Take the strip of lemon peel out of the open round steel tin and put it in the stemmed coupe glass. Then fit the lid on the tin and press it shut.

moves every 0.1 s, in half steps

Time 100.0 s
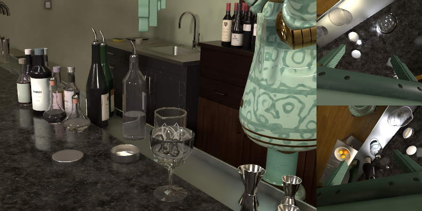C516 R503518569501600500486500401110e544476627 L494522477499600500486500401110e561475448

hold
R500504500 L500504500
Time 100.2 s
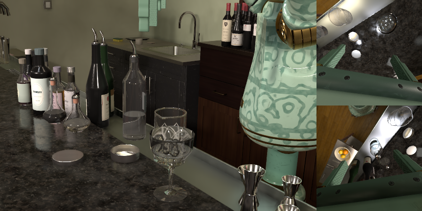C516 R503518569501600500486500401110e544476627 L494522477499600500486500401110e561475448

R500514500e500512500 L500514500e498518497
R500528500e502524499 L500528500e498534497
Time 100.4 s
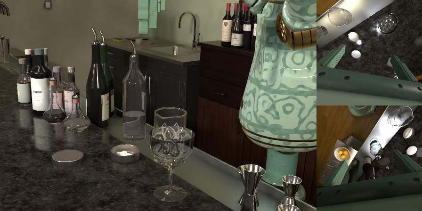C516 R502519569501600500486500401110e544476627 L494523477499600500486500401110e560476447

R500542500e501536502 L500542500e498546497
R500550500e496544505 L500550500e498548497
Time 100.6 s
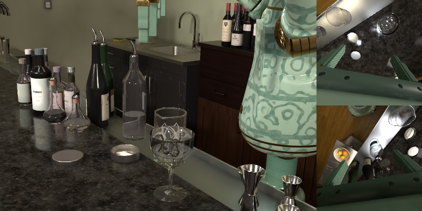C516 R502525569501600500486500401110e544480627 L494529477499600500486500401110e560481447

R501550502e496544505 L501550502e498548497
R501548502e496544505 L501548502e496548498
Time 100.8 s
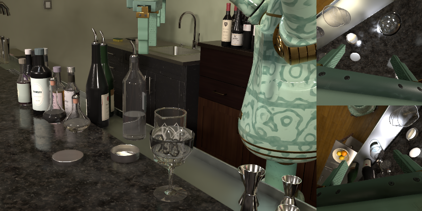C516 R502531569501600500486500401110e544485628 L494534477499600500486500401110e560486446

R501544502e497542502 L501544502e496548498
R500542500e497542502 L500542500e496550498
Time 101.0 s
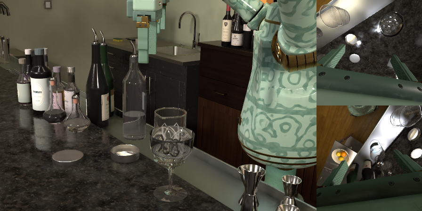C516 R502535569501600500486500401110e543489628 L494539477499600500486500401110e559491446

R500544500e495544503 L500544500e495550496
R502544499e495544503 L502544499e495550496
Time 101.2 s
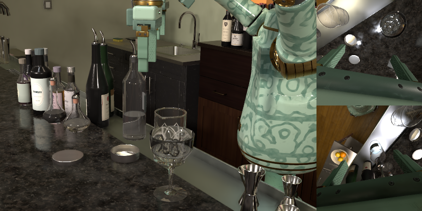C516 R502540569501600500486500401110e543494628 L494544477499600500486500401110e559496446

R503544501e495542503 L503544501e495552496
R501544502e495542503 L503544501e494556494
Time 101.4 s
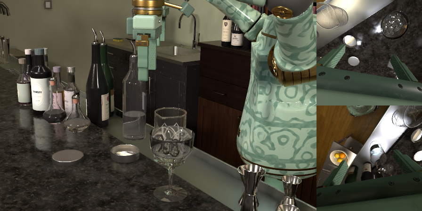C516 R502545569501600500486500401110e542498629 L494548477499600500486500401110e559502445

R501544502e493544504 L501544502e492558491
R502540499e495540503 L500538500e494552494
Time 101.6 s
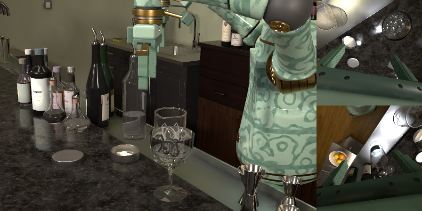C516 R502548569501600500486500401110e542503629 L494552477499600500486500401110e558508444

R502530499e498536501 L502530499e500542500
R503516501e500524500 L503516498e504524502
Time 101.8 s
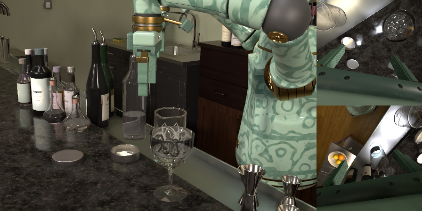C516 R502553569501600500486500401110e541507629 L494556477499600500486500401110e558512444

Le504506502
hold
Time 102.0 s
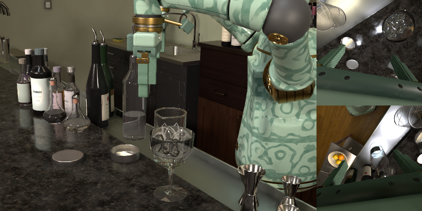C516 R502552569500600500486500401110e541508629 L494556477499600500486500401110e558513444

hold
hold
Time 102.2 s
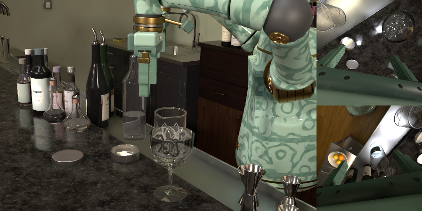C516 R503552569500600500486500401110e541508629 L495556477499600500486500401110e558513444

hold
L496512509500504500460
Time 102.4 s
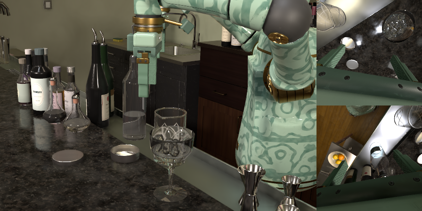C516 R502553569501600500486500401110e541508629 L494556477499600500485500401110e558513444

R503500501 L492526521499508498460
L485546537498514497460
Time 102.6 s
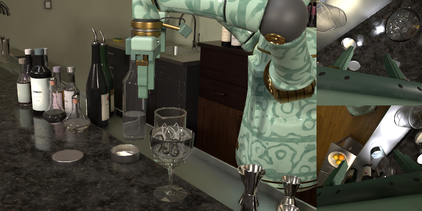C516 R503553569501600500486500401110e541508629 L493560479500600500482500402061e557514445

L478558548497520495463
L474570558499524494500
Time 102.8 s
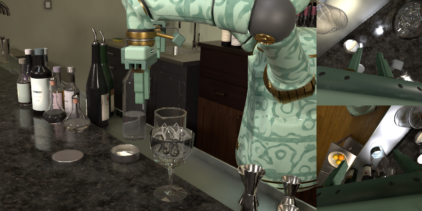C516 R503553569501600500486500401110e541508629 L490566485502600498474499403034e552514447

L472576561499524494500
L472578561499526494500e436520536
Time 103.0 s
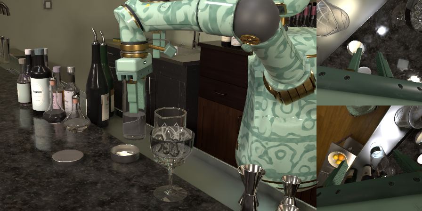C516 R503553569501600500486500401110e541508629 L488572489504600498468499405034e546515451

L473576563499526494500e433524540
L474570558500524496500
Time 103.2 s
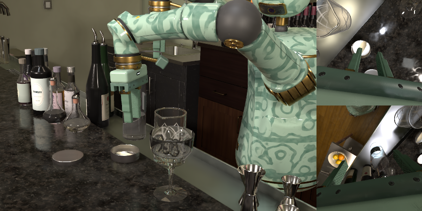C516 R503553569501600500486500401110e541508629 L484582497507600496457500410034e538517455

L477562551498520497500
L483546538499516498500
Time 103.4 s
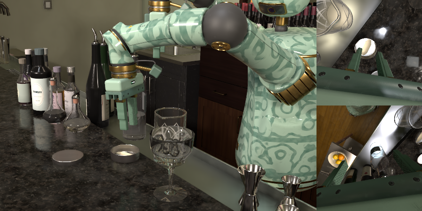C516 R502553569501600500486500401110e541508629 L482588502509599494451499413034e533519459

L489530525499510498500
L494514513502506499500
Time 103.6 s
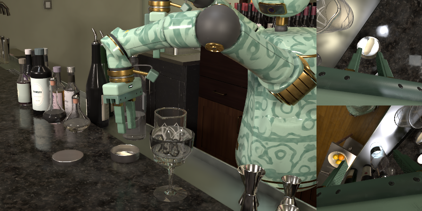C516 R503553569501600500486500401110e541508629 L480591504509599494448500414034e530520462

hold
hold
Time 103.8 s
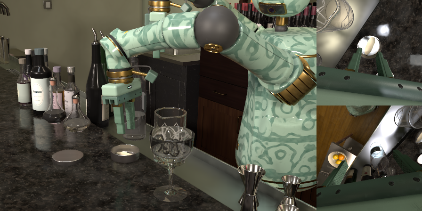C516 R503553569501600500486500401110e541508629 L480591504509599495448500415034e529520462

L503500501
L503502501
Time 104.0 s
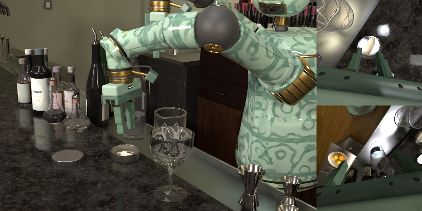C516 R503553569501600500486500401110e541508629 L480591504509599495448500415034e529520462

L500512500500502500500
L497524499500506500500
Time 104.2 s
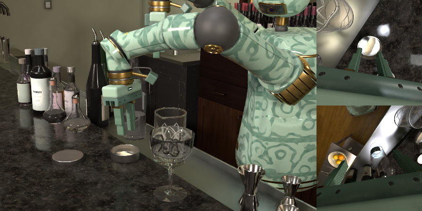C516 R503553569501600500486500401110e541508629 L480592504509599495447500415034e529521462

L495538499500510500500
L495546499500510500500
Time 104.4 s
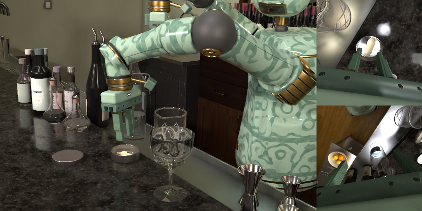C516 R503553569501600500486500401110e541508629 L479597504509599494444500417034e528523462

L496546500500508500500
L498540501e487526498
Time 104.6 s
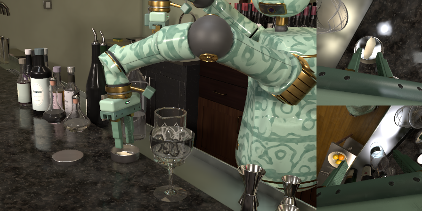C516 R502553569501600500486500401110e541508629 L479602504509599494442500419034e526525462

L500532500
L502526499
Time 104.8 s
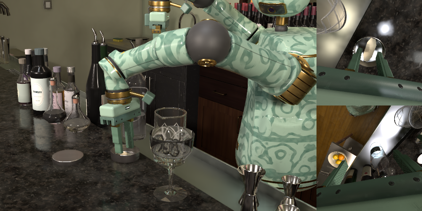C516 R503553569501600500486500401110e541508629 L479605504509599494442500419034e525528462

L502516499
hold
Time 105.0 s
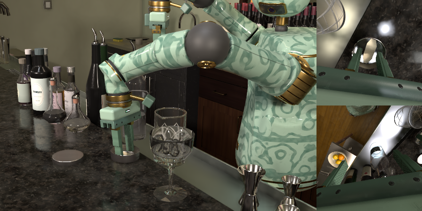C516 R503553569501600500486500401110e541508629 L479607504509599494442500419034e525529462

hold
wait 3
L501502502
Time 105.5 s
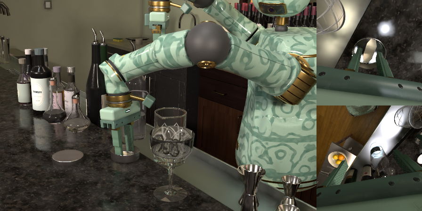C516 R503553569501600500486500401110e541508629 L479607504509599494442500419034e525529462

L501506502
L500510500
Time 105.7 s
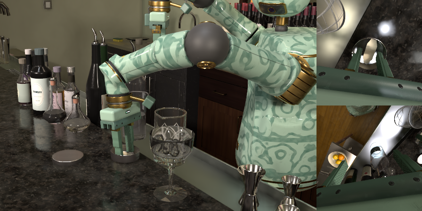C516 R503553569501600500486500401110e541508629 L479608504509599494442500419034e525529462

L502512499
L502512499
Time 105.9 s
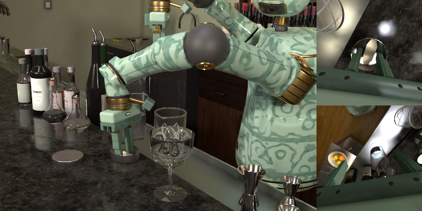C516 R503553569501600500486500401110e541508629 L479609504509599494442500419034e524529462

L503510501
L502498499
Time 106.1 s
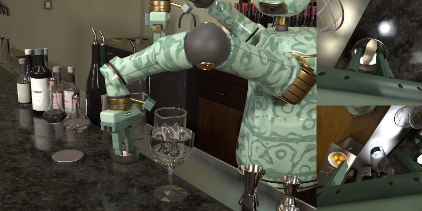C516 R503553569501600500486500401110e541508629 L479609504508599494442500419034e524529462

hold
L500500500
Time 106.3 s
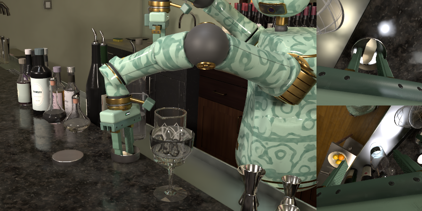C516 R502553569501600500486500401110e541508629 L479609504509599494442500419034e525529462

hold
hold
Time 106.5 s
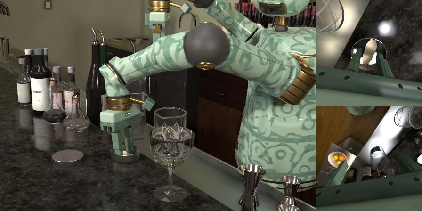C516 R503553569501600500486500401110e541508629 L479609504509599494442500419034e524529462

hold
hold
L500498500500500500497
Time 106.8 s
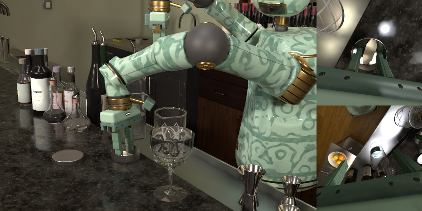C516 R503553569501600500486500401110e541508629 L479609504509599494442500419034e524529462

hold
L500498500500500500497
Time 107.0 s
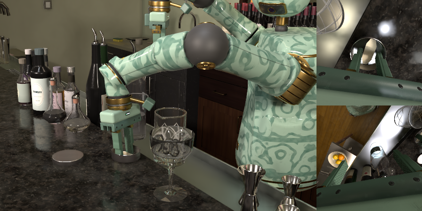C516 R503553569501600500486500401110e541508629 L479609504509599494442500419031e524529462

hold
L503498501500500500497
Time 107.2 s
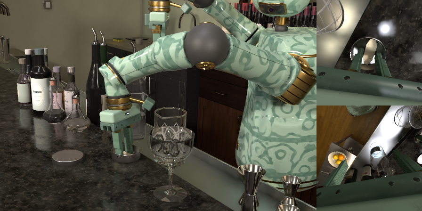C516 R503553569501600500486500401110e541508629 L479608504509599494442500419028e524529462

hold
L502500499500500500497
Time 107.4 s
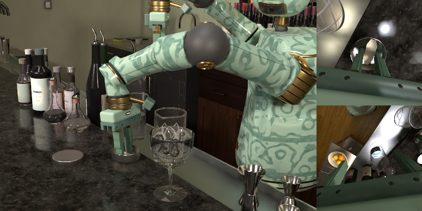C516 R503553569501600500486500401110e541508629 L479608504509599494442500419025e525529462

L500500500
L500500500500500500497
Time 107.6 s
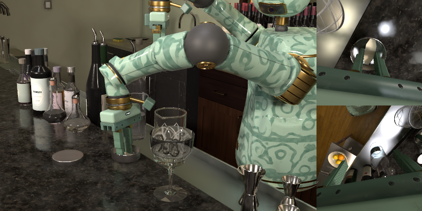C516 R503553569501600500486500401110e541508629 L479608504509599494442500419023e524529462

hold
hold
hold
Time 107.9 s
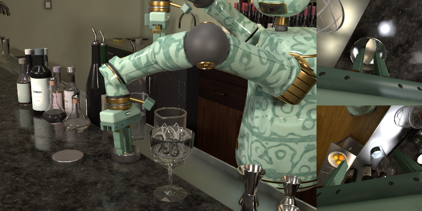C516 R503553569501600500486500401110e541508629 L479608504509599494442500419022e524529462

L503482501
L502462499
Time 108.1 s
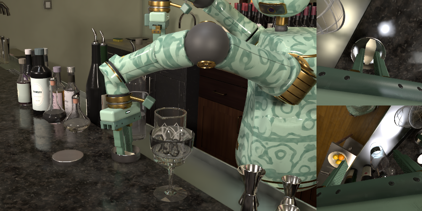C516 R502553569501600500486500401110e541508629 L479607504509599494442500419022e525529462

L502436499499502503500
L506418494500504500500
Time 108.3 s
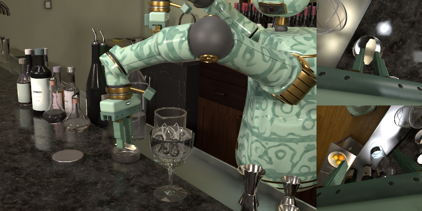C516 R502553569501600500486500401110e541508629 L479599504508599494441500419022e526526462

L511406484500508500500e532466483
L516402469500512500500
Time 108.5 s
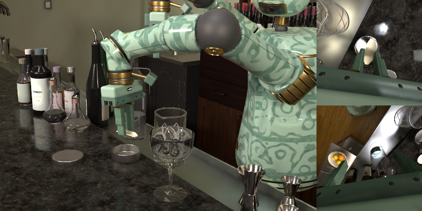C516 R503553569501600500486500401110e541508629 L480589502508600494438500421022e530522461

L524404458500516500500
L528408450499518498500
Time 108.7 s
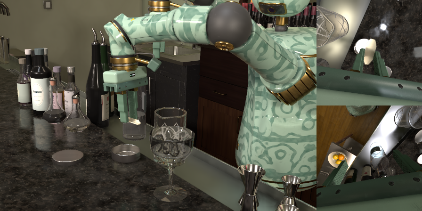C516 R502553569501600500486500401110e541508629 L483580497507600493434500425022e535518457

L537424438499514498500
L543440425499512498500
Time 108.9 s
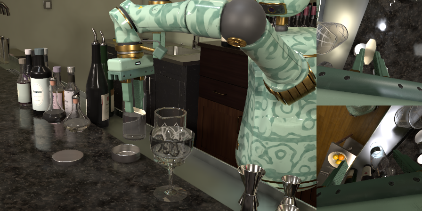C516 R503553569501600500486500401110e541508629 L487572491507600493430500428022e540516454

L550462412499508498500e562520437
L552478408499506498500
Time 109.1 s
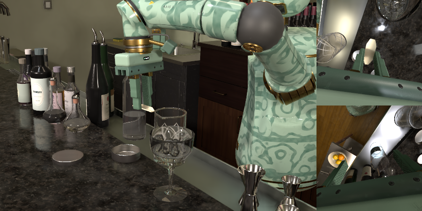C516 R503553569501600500486500401110e541508629 L493569482507600493428500430022e547518447

L554492404
L555500406497502499500
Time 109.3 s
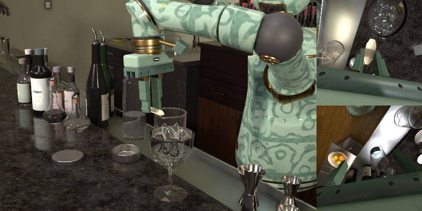C516 R503553569501600500486500401110e541508629 L497568474507600493428500431022e554522441

L552506412
L545508424
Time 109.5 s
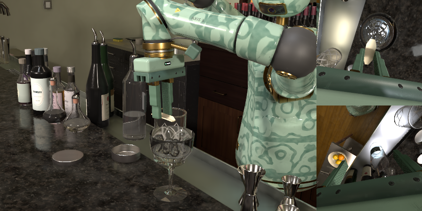C516 R503553569501600500486500401110e541508629 L504569463506600493427499431022e561528435

L531508444499500498500e541528475
L522506463e529510487
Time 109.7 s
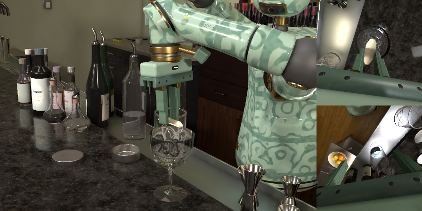C516 R503553569501600500486500401110e541508629 L506569459506600493427499431022e565532432

L512502481
hold
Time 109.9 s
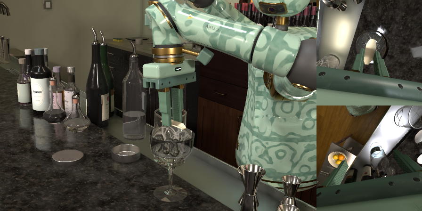C516 R503553569501600500486500401110e541508629 L508570457506600492427500431022e567533431

hold
hold
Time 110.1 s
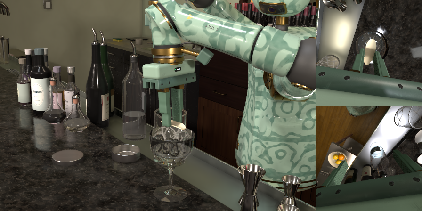C516 R503553569501600500486500401110e541508629 L507570457507599492427500431022e567532431

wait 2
L503498501
hold
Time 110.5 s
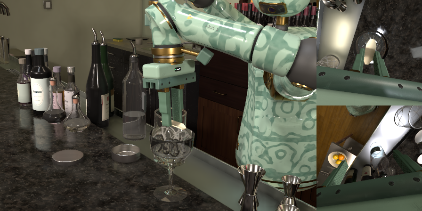C516 R503553569501600500486500401110e541508629 L508570457507599492427499431022e567532431

hold
hold
L502500499
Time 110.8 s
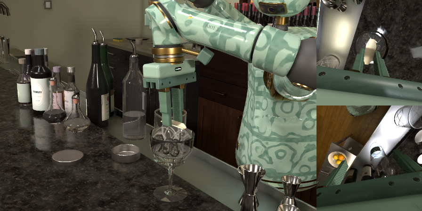C516 R503553569501600500486500401110e541508629 L508570457507599492427499431022e568532431

L501504497
L501506497e503496501
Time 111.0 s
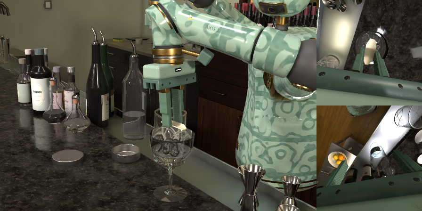C516 R503553569501600500486500401110e541508629 L508570456507599492427499431022e568533431

L500506496e505492501
L500506496e505494501
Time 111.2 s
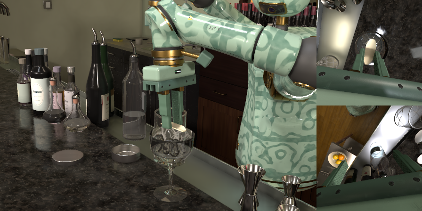C516 R503553569501600500486500401110e541508629 L508571456507599492427500431022e568532431

L501506497e503498501
L501506497e503498501
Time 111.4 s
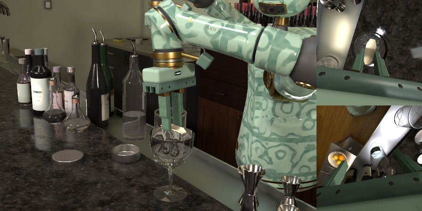C516 R503553569501600500486500401110e541508629 L507572455507599492427500431022e569532431

L500508500e502500499
L500510500e502502499
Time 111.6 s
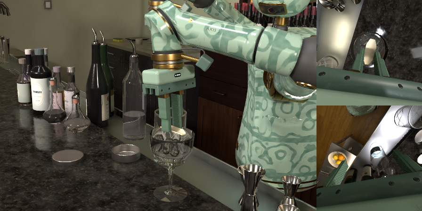C516 R503553569501600500486500401110e541508629 L507572455507599492427500431022e569532431

L500512500
L503512501
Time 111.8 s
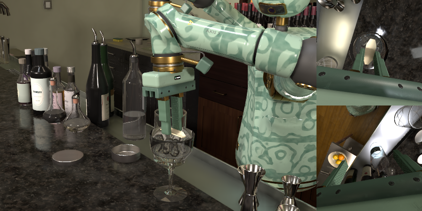C516 R503553569501600500486500401110e541508629 L507574455507599492427500431022e569532431

L503510501
L500510500
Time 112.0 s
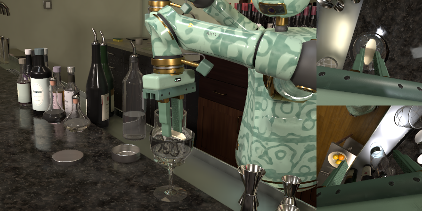C516 R503553569501600500486500401110e541508629 L507575455507599492427499431022e569533431

L500512500
L500512500
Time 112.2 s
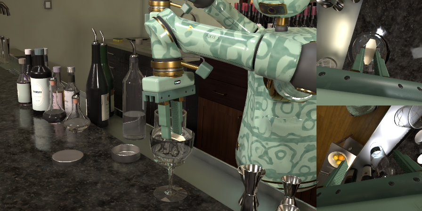C516 R503553569501600500486500401110e541508629 L507576455507599492427499431022e569534431

L500500500
hold
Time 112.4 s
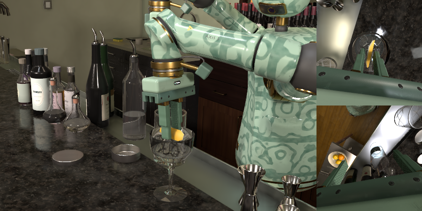C516 R503553569501600500486500401110e541508629 L507576455507599492427499431020e569534431

L502496499500500500497
L503498501
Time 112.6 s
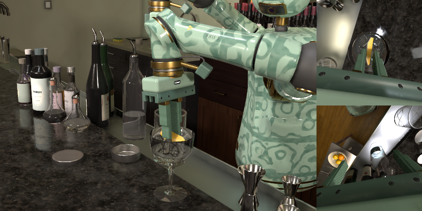C516 R503553569501600500486500401110e541508629 L507576455507599492427499431017e569534431

L501498502500500500497
hold
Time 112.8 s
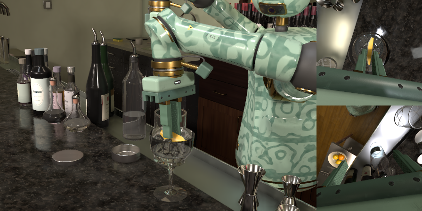C516 R503553569501600500486500401110e541508629 L507576455507599492427499431014e569534431

L500500500500500500497
hold
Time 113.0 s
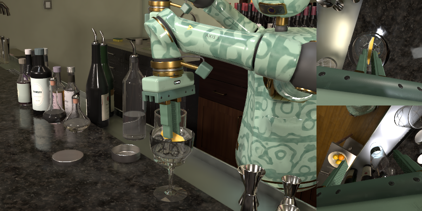C516 R503553569501600500486500401110e541508629 L507576455507599492427499431011e569534431

L502500499500500500497
L503498501
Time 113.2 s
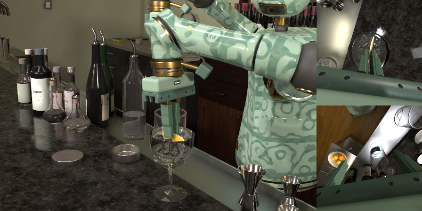C516 R503553569501600500486500401110e541508629 L507576455507599492427500431006e569534431

L501498502500500500497
hold
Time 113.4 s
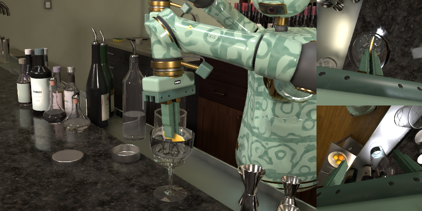C516 R503553569501600500486500401110e541508629 L507576455507599492427500431004e569534431

L500500500500500500530
hold
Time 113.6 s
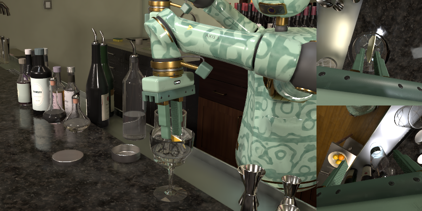C516 R503553569501600500486500401110e541508629 L507576455507599492427500431034e569534431

hold
L503498501
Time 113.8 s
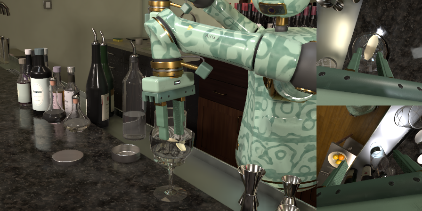C516 R503553569501600500486500401110e541508629 L507576455507599492427500431034e569534431

hold
L500486500
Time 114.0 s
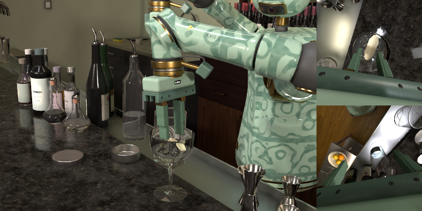C516 R503553569501600500486500401110e541508629 L507576455507599492427500431034e569534431

L500468500
L496442505
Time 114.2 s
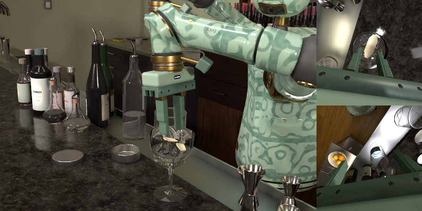C516 R503553569501600500486500401110e541508629 L507572455507599492427500431034e569531432

L489420509500500500540
L464430526500500500540
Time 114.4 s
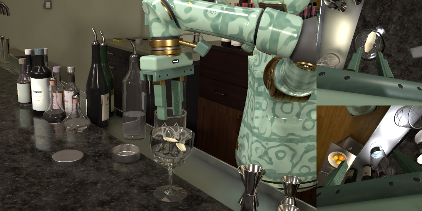C516 R503553569501600500486500401110e541508629 L506563456507599492427500431034e569524435

L433462547500500500540
L411490561500500500540
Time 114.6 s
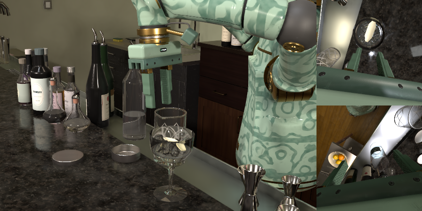C516 R503553569500600500486500401110e541508629 L498560462508599492427500431052e563516440

L403502568501500502540
L406512568502504503532
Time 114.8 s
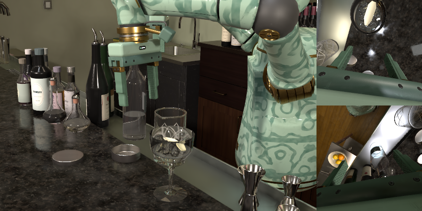C516 R502553569501600500486500401110e541508629 L487561469508599492427500432091e554512448

L407522567505508504500e416504558
L410534564509514507500e418532542
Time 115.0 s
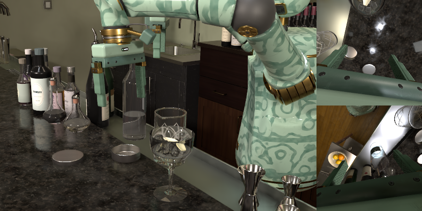C516 R503553569500600500486500401110e541508629 L478563476506600494425501434100e544511454

L411546561512518509500e424548532
L414556559515520510500e431560525
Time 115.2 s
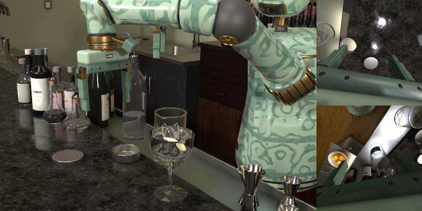C516 R502553569501600500486500401110e541508629 L468568482504600498420502440100e536516458

L418562558516524511500e435560528
L425568557518528510500
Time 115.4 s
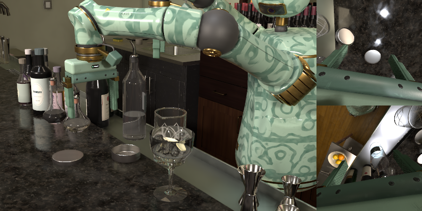C516 R502553569501600500486500401110e541508629 L462573486501600502416502445100e529522461

L425572554519530512500
L430572551519530512500
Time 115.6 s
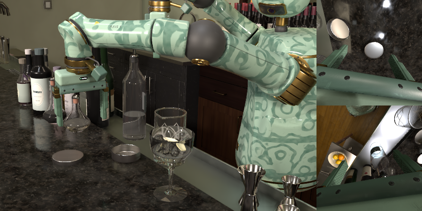C516 R503553569501600500486500401110e541508629 L454580492499600508411503455100e523528465

L438568544517528513500
L452554533515522510500
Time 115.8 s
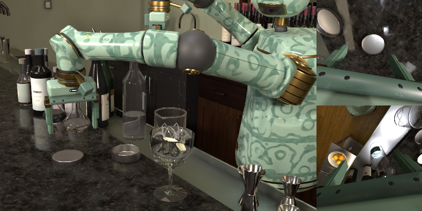C516 R502553569501600500486500401110e541508629 L447588497496599515406502465100e519533469

L467538522511514507500
L482520513505508504500
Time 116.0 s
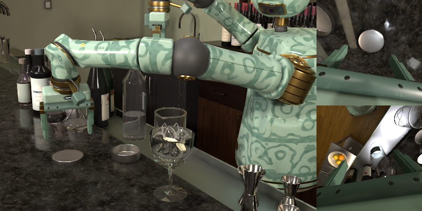C516 R502553569501600500486500401110e541508629 L443593500495598520404501471100e516537471

L493508504
hold
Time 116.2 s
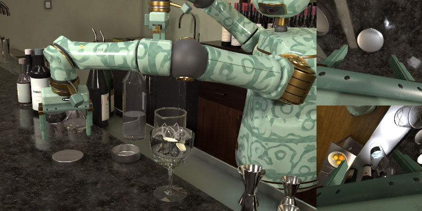C516 R503553569501600500486500401110e541508629 L442593500495598520404501472100e515538472

hold
L500518500
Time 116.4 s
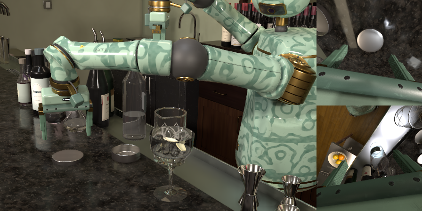C516 R503553569501600500486500401110e541508629 L442593500494598520404500472100e515538472

L500538504e497506499
L500552507e496504505
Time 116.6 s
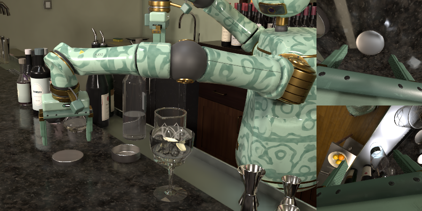C516 R502553569501600500486500401110e541508629 L442598501494598520404500471100e515539472

L500554507e495498515
L501550502e494502513
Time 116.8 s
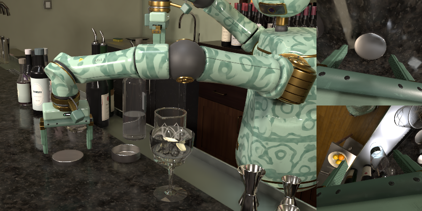C516 R503553569501600500486500401110e541508629 L442604501495598520404500471100e514539474

L500538500e498502508
L500522500501500502500e499498505
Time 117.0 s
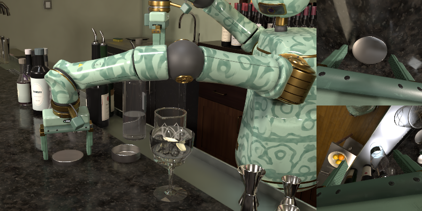C516 R502553569501600500486500401110e541508629 L442608501494598520404500471100e514540475

hold
hold
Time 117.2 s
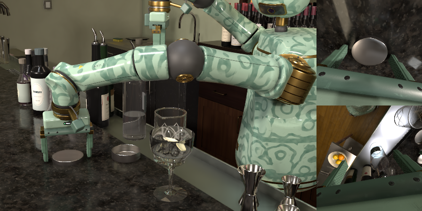C516 R503553569501600500486500401110e541508629 L442608501494598520404500471100e514539475

hold
L502500499500500500460
L502500499500500500460
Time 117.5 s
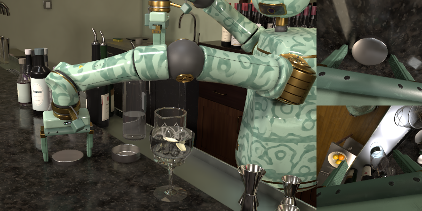C516 R503553569501600500486500401110e541508629 L442608501494598520404500471088e514539475

L503500501500500500460
L501500502500500500490
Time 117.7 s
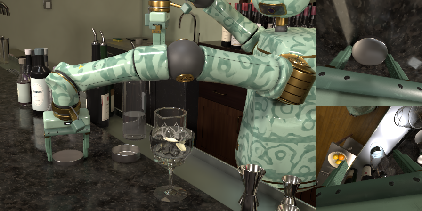C516 R503553569501600500486500401110e541508629 L442608501494598520404500471081e514539475

L500500500500500500490
L500500500500500500490
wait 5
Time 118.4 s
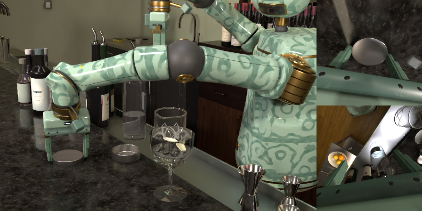C516 R503553569501600500486500401110e541508629 L442608501494598520404500471081e514539475

L500480500
L503458501500502500500e504494491
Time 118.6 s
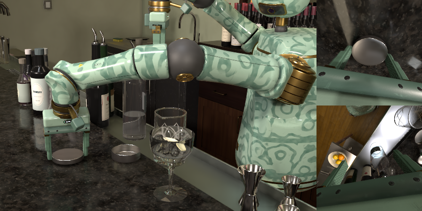C516 R502553569501600500486500401110e541508629 L441606501494598520404500472081e514539475

L513434502502508499500e509490480
L524428502504516500500e517480474
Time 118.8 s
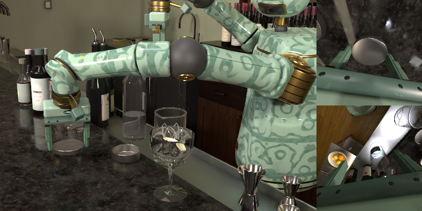C516 R502553569501600500486500401110e541508629 L443599501495598521403500475081e515538473

L537442503508526498500e521482469
L549468503510534497500e522488463
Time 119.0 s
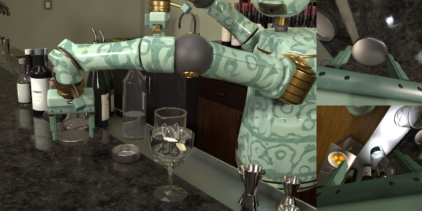C516 R503553569501600500486500401110e541508629 L447594502498597524401501485081e517536470

L553488503510536497500e523496461
L554496505511538498500
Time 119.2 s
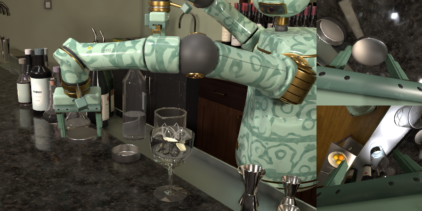C516 R503553569501600500486500401110e541508629 L451593502501596527400502495081e520535466

L556500504512538497500
L556500504512538497500
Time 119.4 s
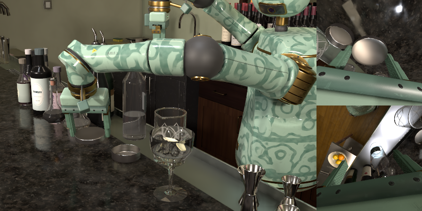C516 R502553569501600500486500401110e541508629 L458593503506595531401502512081e522536462

L556500504510538497500
L556500504510538497500
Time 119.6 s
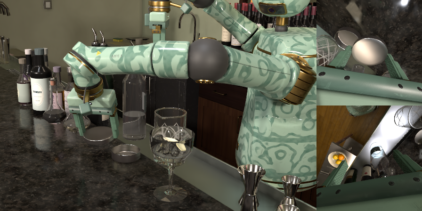C516 R503553569501600500486500401110e541508629 L464593503511594533404502526081e524536459

L555500502511538496500
L555500502511538496500
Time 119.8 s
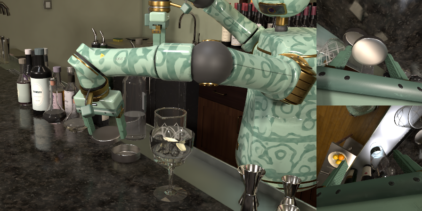C516 R503553569501600500486500401110e541508629 L468593504515593534407502536081e526537456

L552500501510536497500
L548500502508532498500
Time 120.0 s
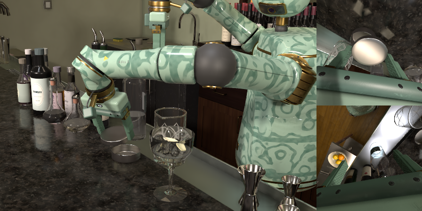C516 R503553569501600500486500401110e541508629 L475594504522591535414501551081e527538454

L536498502506524499500
L524498502504516500500
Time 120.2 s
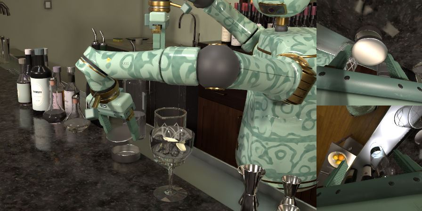C516 R503553569501600500486500401110e541508629 L478594504525590535418500557081e529538452

L512498500502508499500
L504500500502504499500
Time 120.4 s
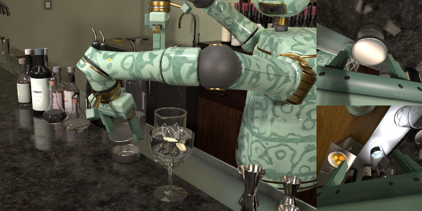C516 R503553569501600500486500401110e541508629 L479593504526590535419500559081e529539452

hold
hold
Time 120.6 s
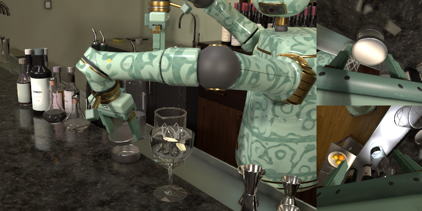C516 R503553569501600500486500401110e541508629 L479594504526590535420500560081e529539452

L500520496
L500540493e497504502
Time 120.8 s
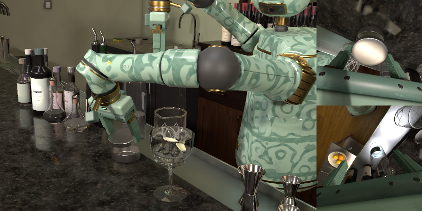C516 R503553569501600500486500401110e541508629 L479596504526590535420500560081e529539452

L500542493
L502526499
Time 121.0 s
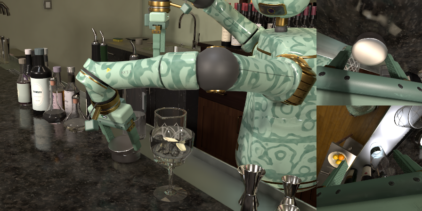C516 R503553569501600500486500401110e541508629 L479600503526590535420500560081e529540452

L505512504
L507504508
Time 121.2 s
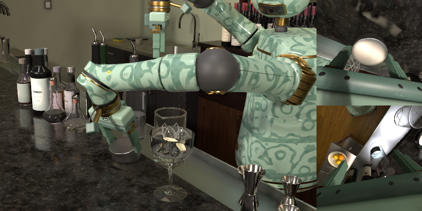C516 R503553569501600500486500401110e541508629 L479602504526590535420500560081e529540452

L508500509e501490502
L508500509e500484504
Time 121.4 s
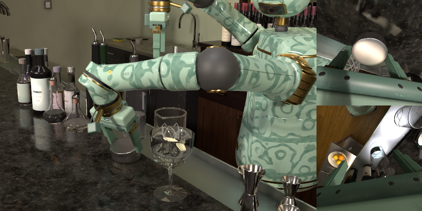C516 R503553569501600500486500401110e541508629 L480602504526590535420500560081e529540452

L507502508497500502500
L506506506495500503500
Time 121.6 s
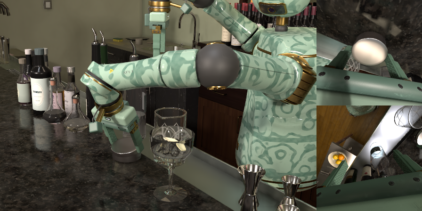C516 R503553569501600500486500401110e541508629 L481602505525591534420500559081e529538452

L503504505491500508500
L503504505487500513500
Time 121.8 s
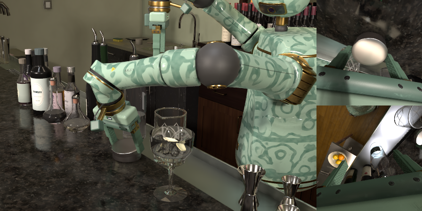C516 R502553569501600500486500401110e541508629 L481603506524592532420500559081e529537453

L504506502481500516500
L504508502479500515500
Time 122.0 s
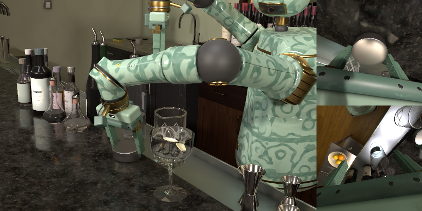C516 R503553569501600500486500401110e541508629 L481604506517596524420500559081e529536453

L501506502484500512500
L501504502489500509500
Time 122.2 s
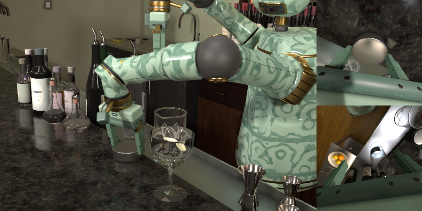C516 R503553569501600500486500401110e541508629 L481604506514597519420500559081e529534453

hold
L503500501498500501500
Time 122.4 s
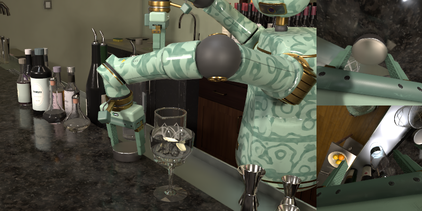C516 R503553569501600500486500401110e541508629 L481605506512598517420500559081e529534453

hold
hold
L500506500
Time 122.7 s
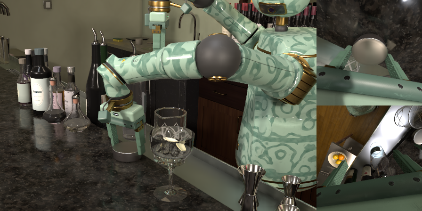C516 R503553569501600500486500401110e541508629 L481605506512598517420500559081e529534453

L502512499
L502518499
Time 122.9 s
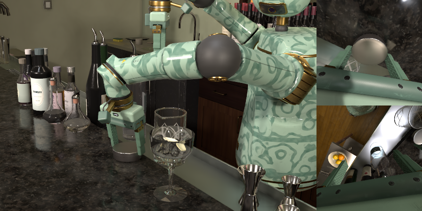C516 R503553569501600500486500401110e541508629 L481605506512598517420499559081e529534454

L502524499
L502528499
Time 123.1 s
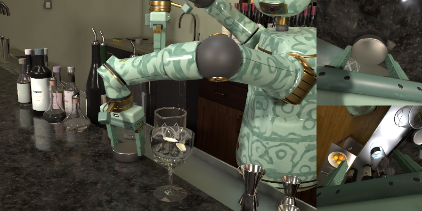C516 R503553569500600500486500401110e541508629 L481606506512598517420499560081e529534454

L502528499
L502518499
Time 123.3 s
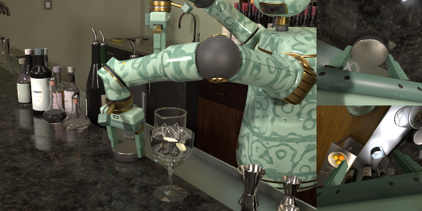C516 R503553569501600500486500401110e541508629 L481607506512598517420499560081e529535454

L502504499
L502492499
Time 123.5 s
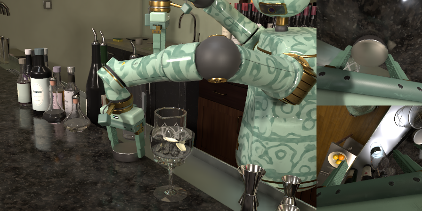C516 R503553569501600500486500401110e541508629 L481607506512598517420500560080e529535453

L502482499
L501482502
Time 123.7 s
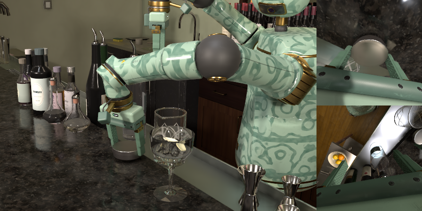C516 R502553569501600500486500401110e541508629 L481605506513598517420500559080e529534453

L501490502
hold
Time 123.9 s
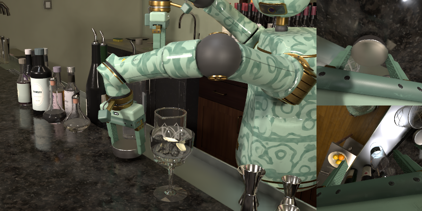C516 R503553569501600500486500401110e541508629 L481604506513598517420500559080e529533454

hold
hold
L502498499
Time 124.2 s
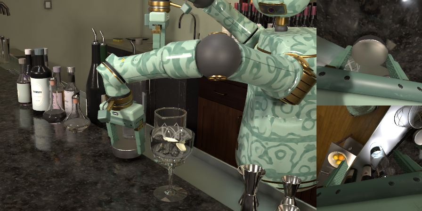C516 R503553569501600500486500401110e541508629 L481604506513598517420500559080e529533454

hold
hold
L500510500
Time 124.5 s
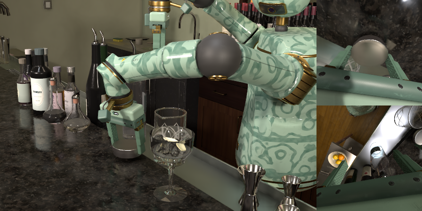C516 R503553569501600500486500401110e541508629 L481604506513598517420500559080e529533454

L501518502
L501514502
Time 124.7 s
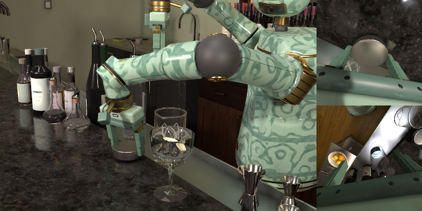C516 R503553569501600500486500401110e541508629 L481606506513598517420500559080e529534454

L502504499498500501520
L502500499
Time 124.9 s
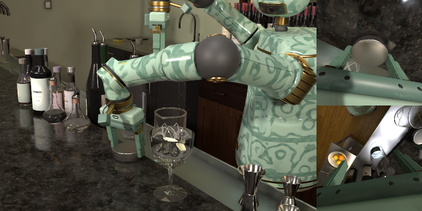C516 R503553569501600500486500401110e541508629 L481607506512598517420500559092e529534454

hold
hold
L500496500
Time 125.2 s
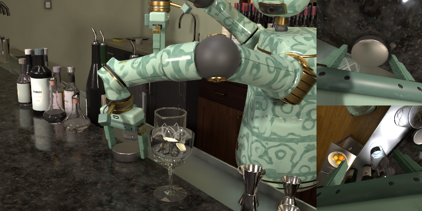C516 R503553569501600500486500401110e541508629 L481607506512598517420500559100e529534454

L500482500
L501462502
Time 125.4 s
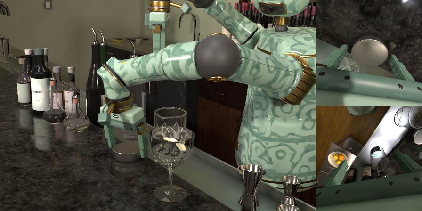C516 R502553569501600500486500401110e541508629 L481605506512598517419500559100e529534454

L501438502
L500420500
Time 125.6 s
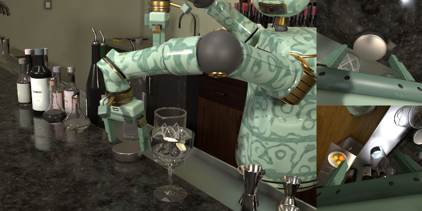C516 R502553569501600500486500401110e541508629 L481600506512598517420500559100e530531454

L500412500e513472502
L503416501e512472504
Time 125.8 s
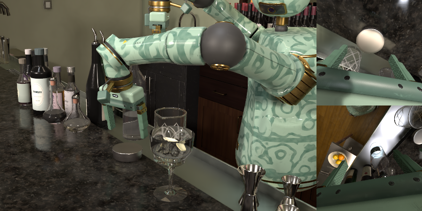C516 R503553569501600500486500401110e541508629 L481593506512598517419500559100e532528454

L502436499
L500456500
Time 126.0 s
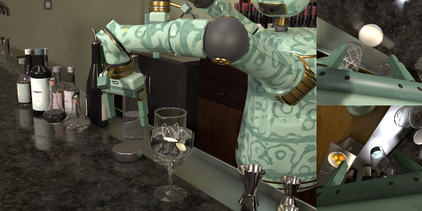C516 R503553569501600500486500401110e541508629 L481583506512598517420500559100e533525455

L500478500
L500492500
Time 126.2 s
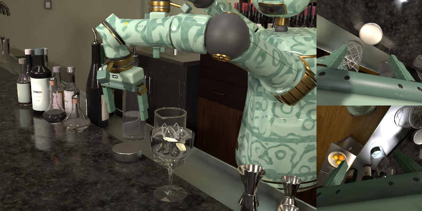C516 R503553569501600500486500401110e541508629 L481581506512598517420500559100e533524455

hold
hold
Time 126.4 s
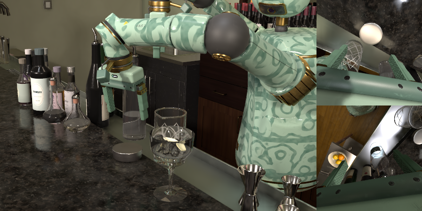C516 R503553569501600500486500401110e541508629 L481580506512598517420500559100e533523455

hold
hold
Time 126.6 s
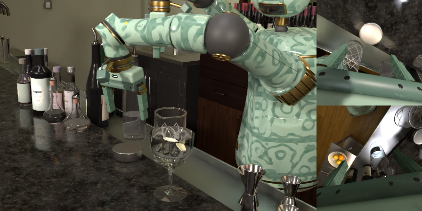C516 R503553569501600500486500401110e541508629 L481580506512598517420500559100e533523455

hold
hold
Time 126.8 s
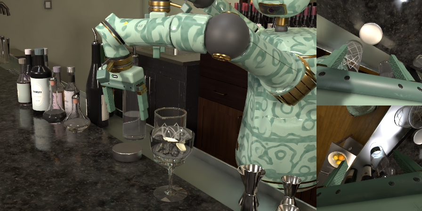C516 R503553569501600500486500401110e541508629 L481580506512598517420500559100e533523455

hold
hold
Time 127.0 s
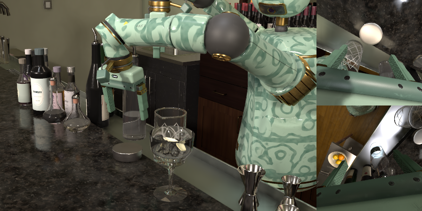C516 R503553569501600500486500401110e541508629 L481580506512598517420500559100e533523455

done
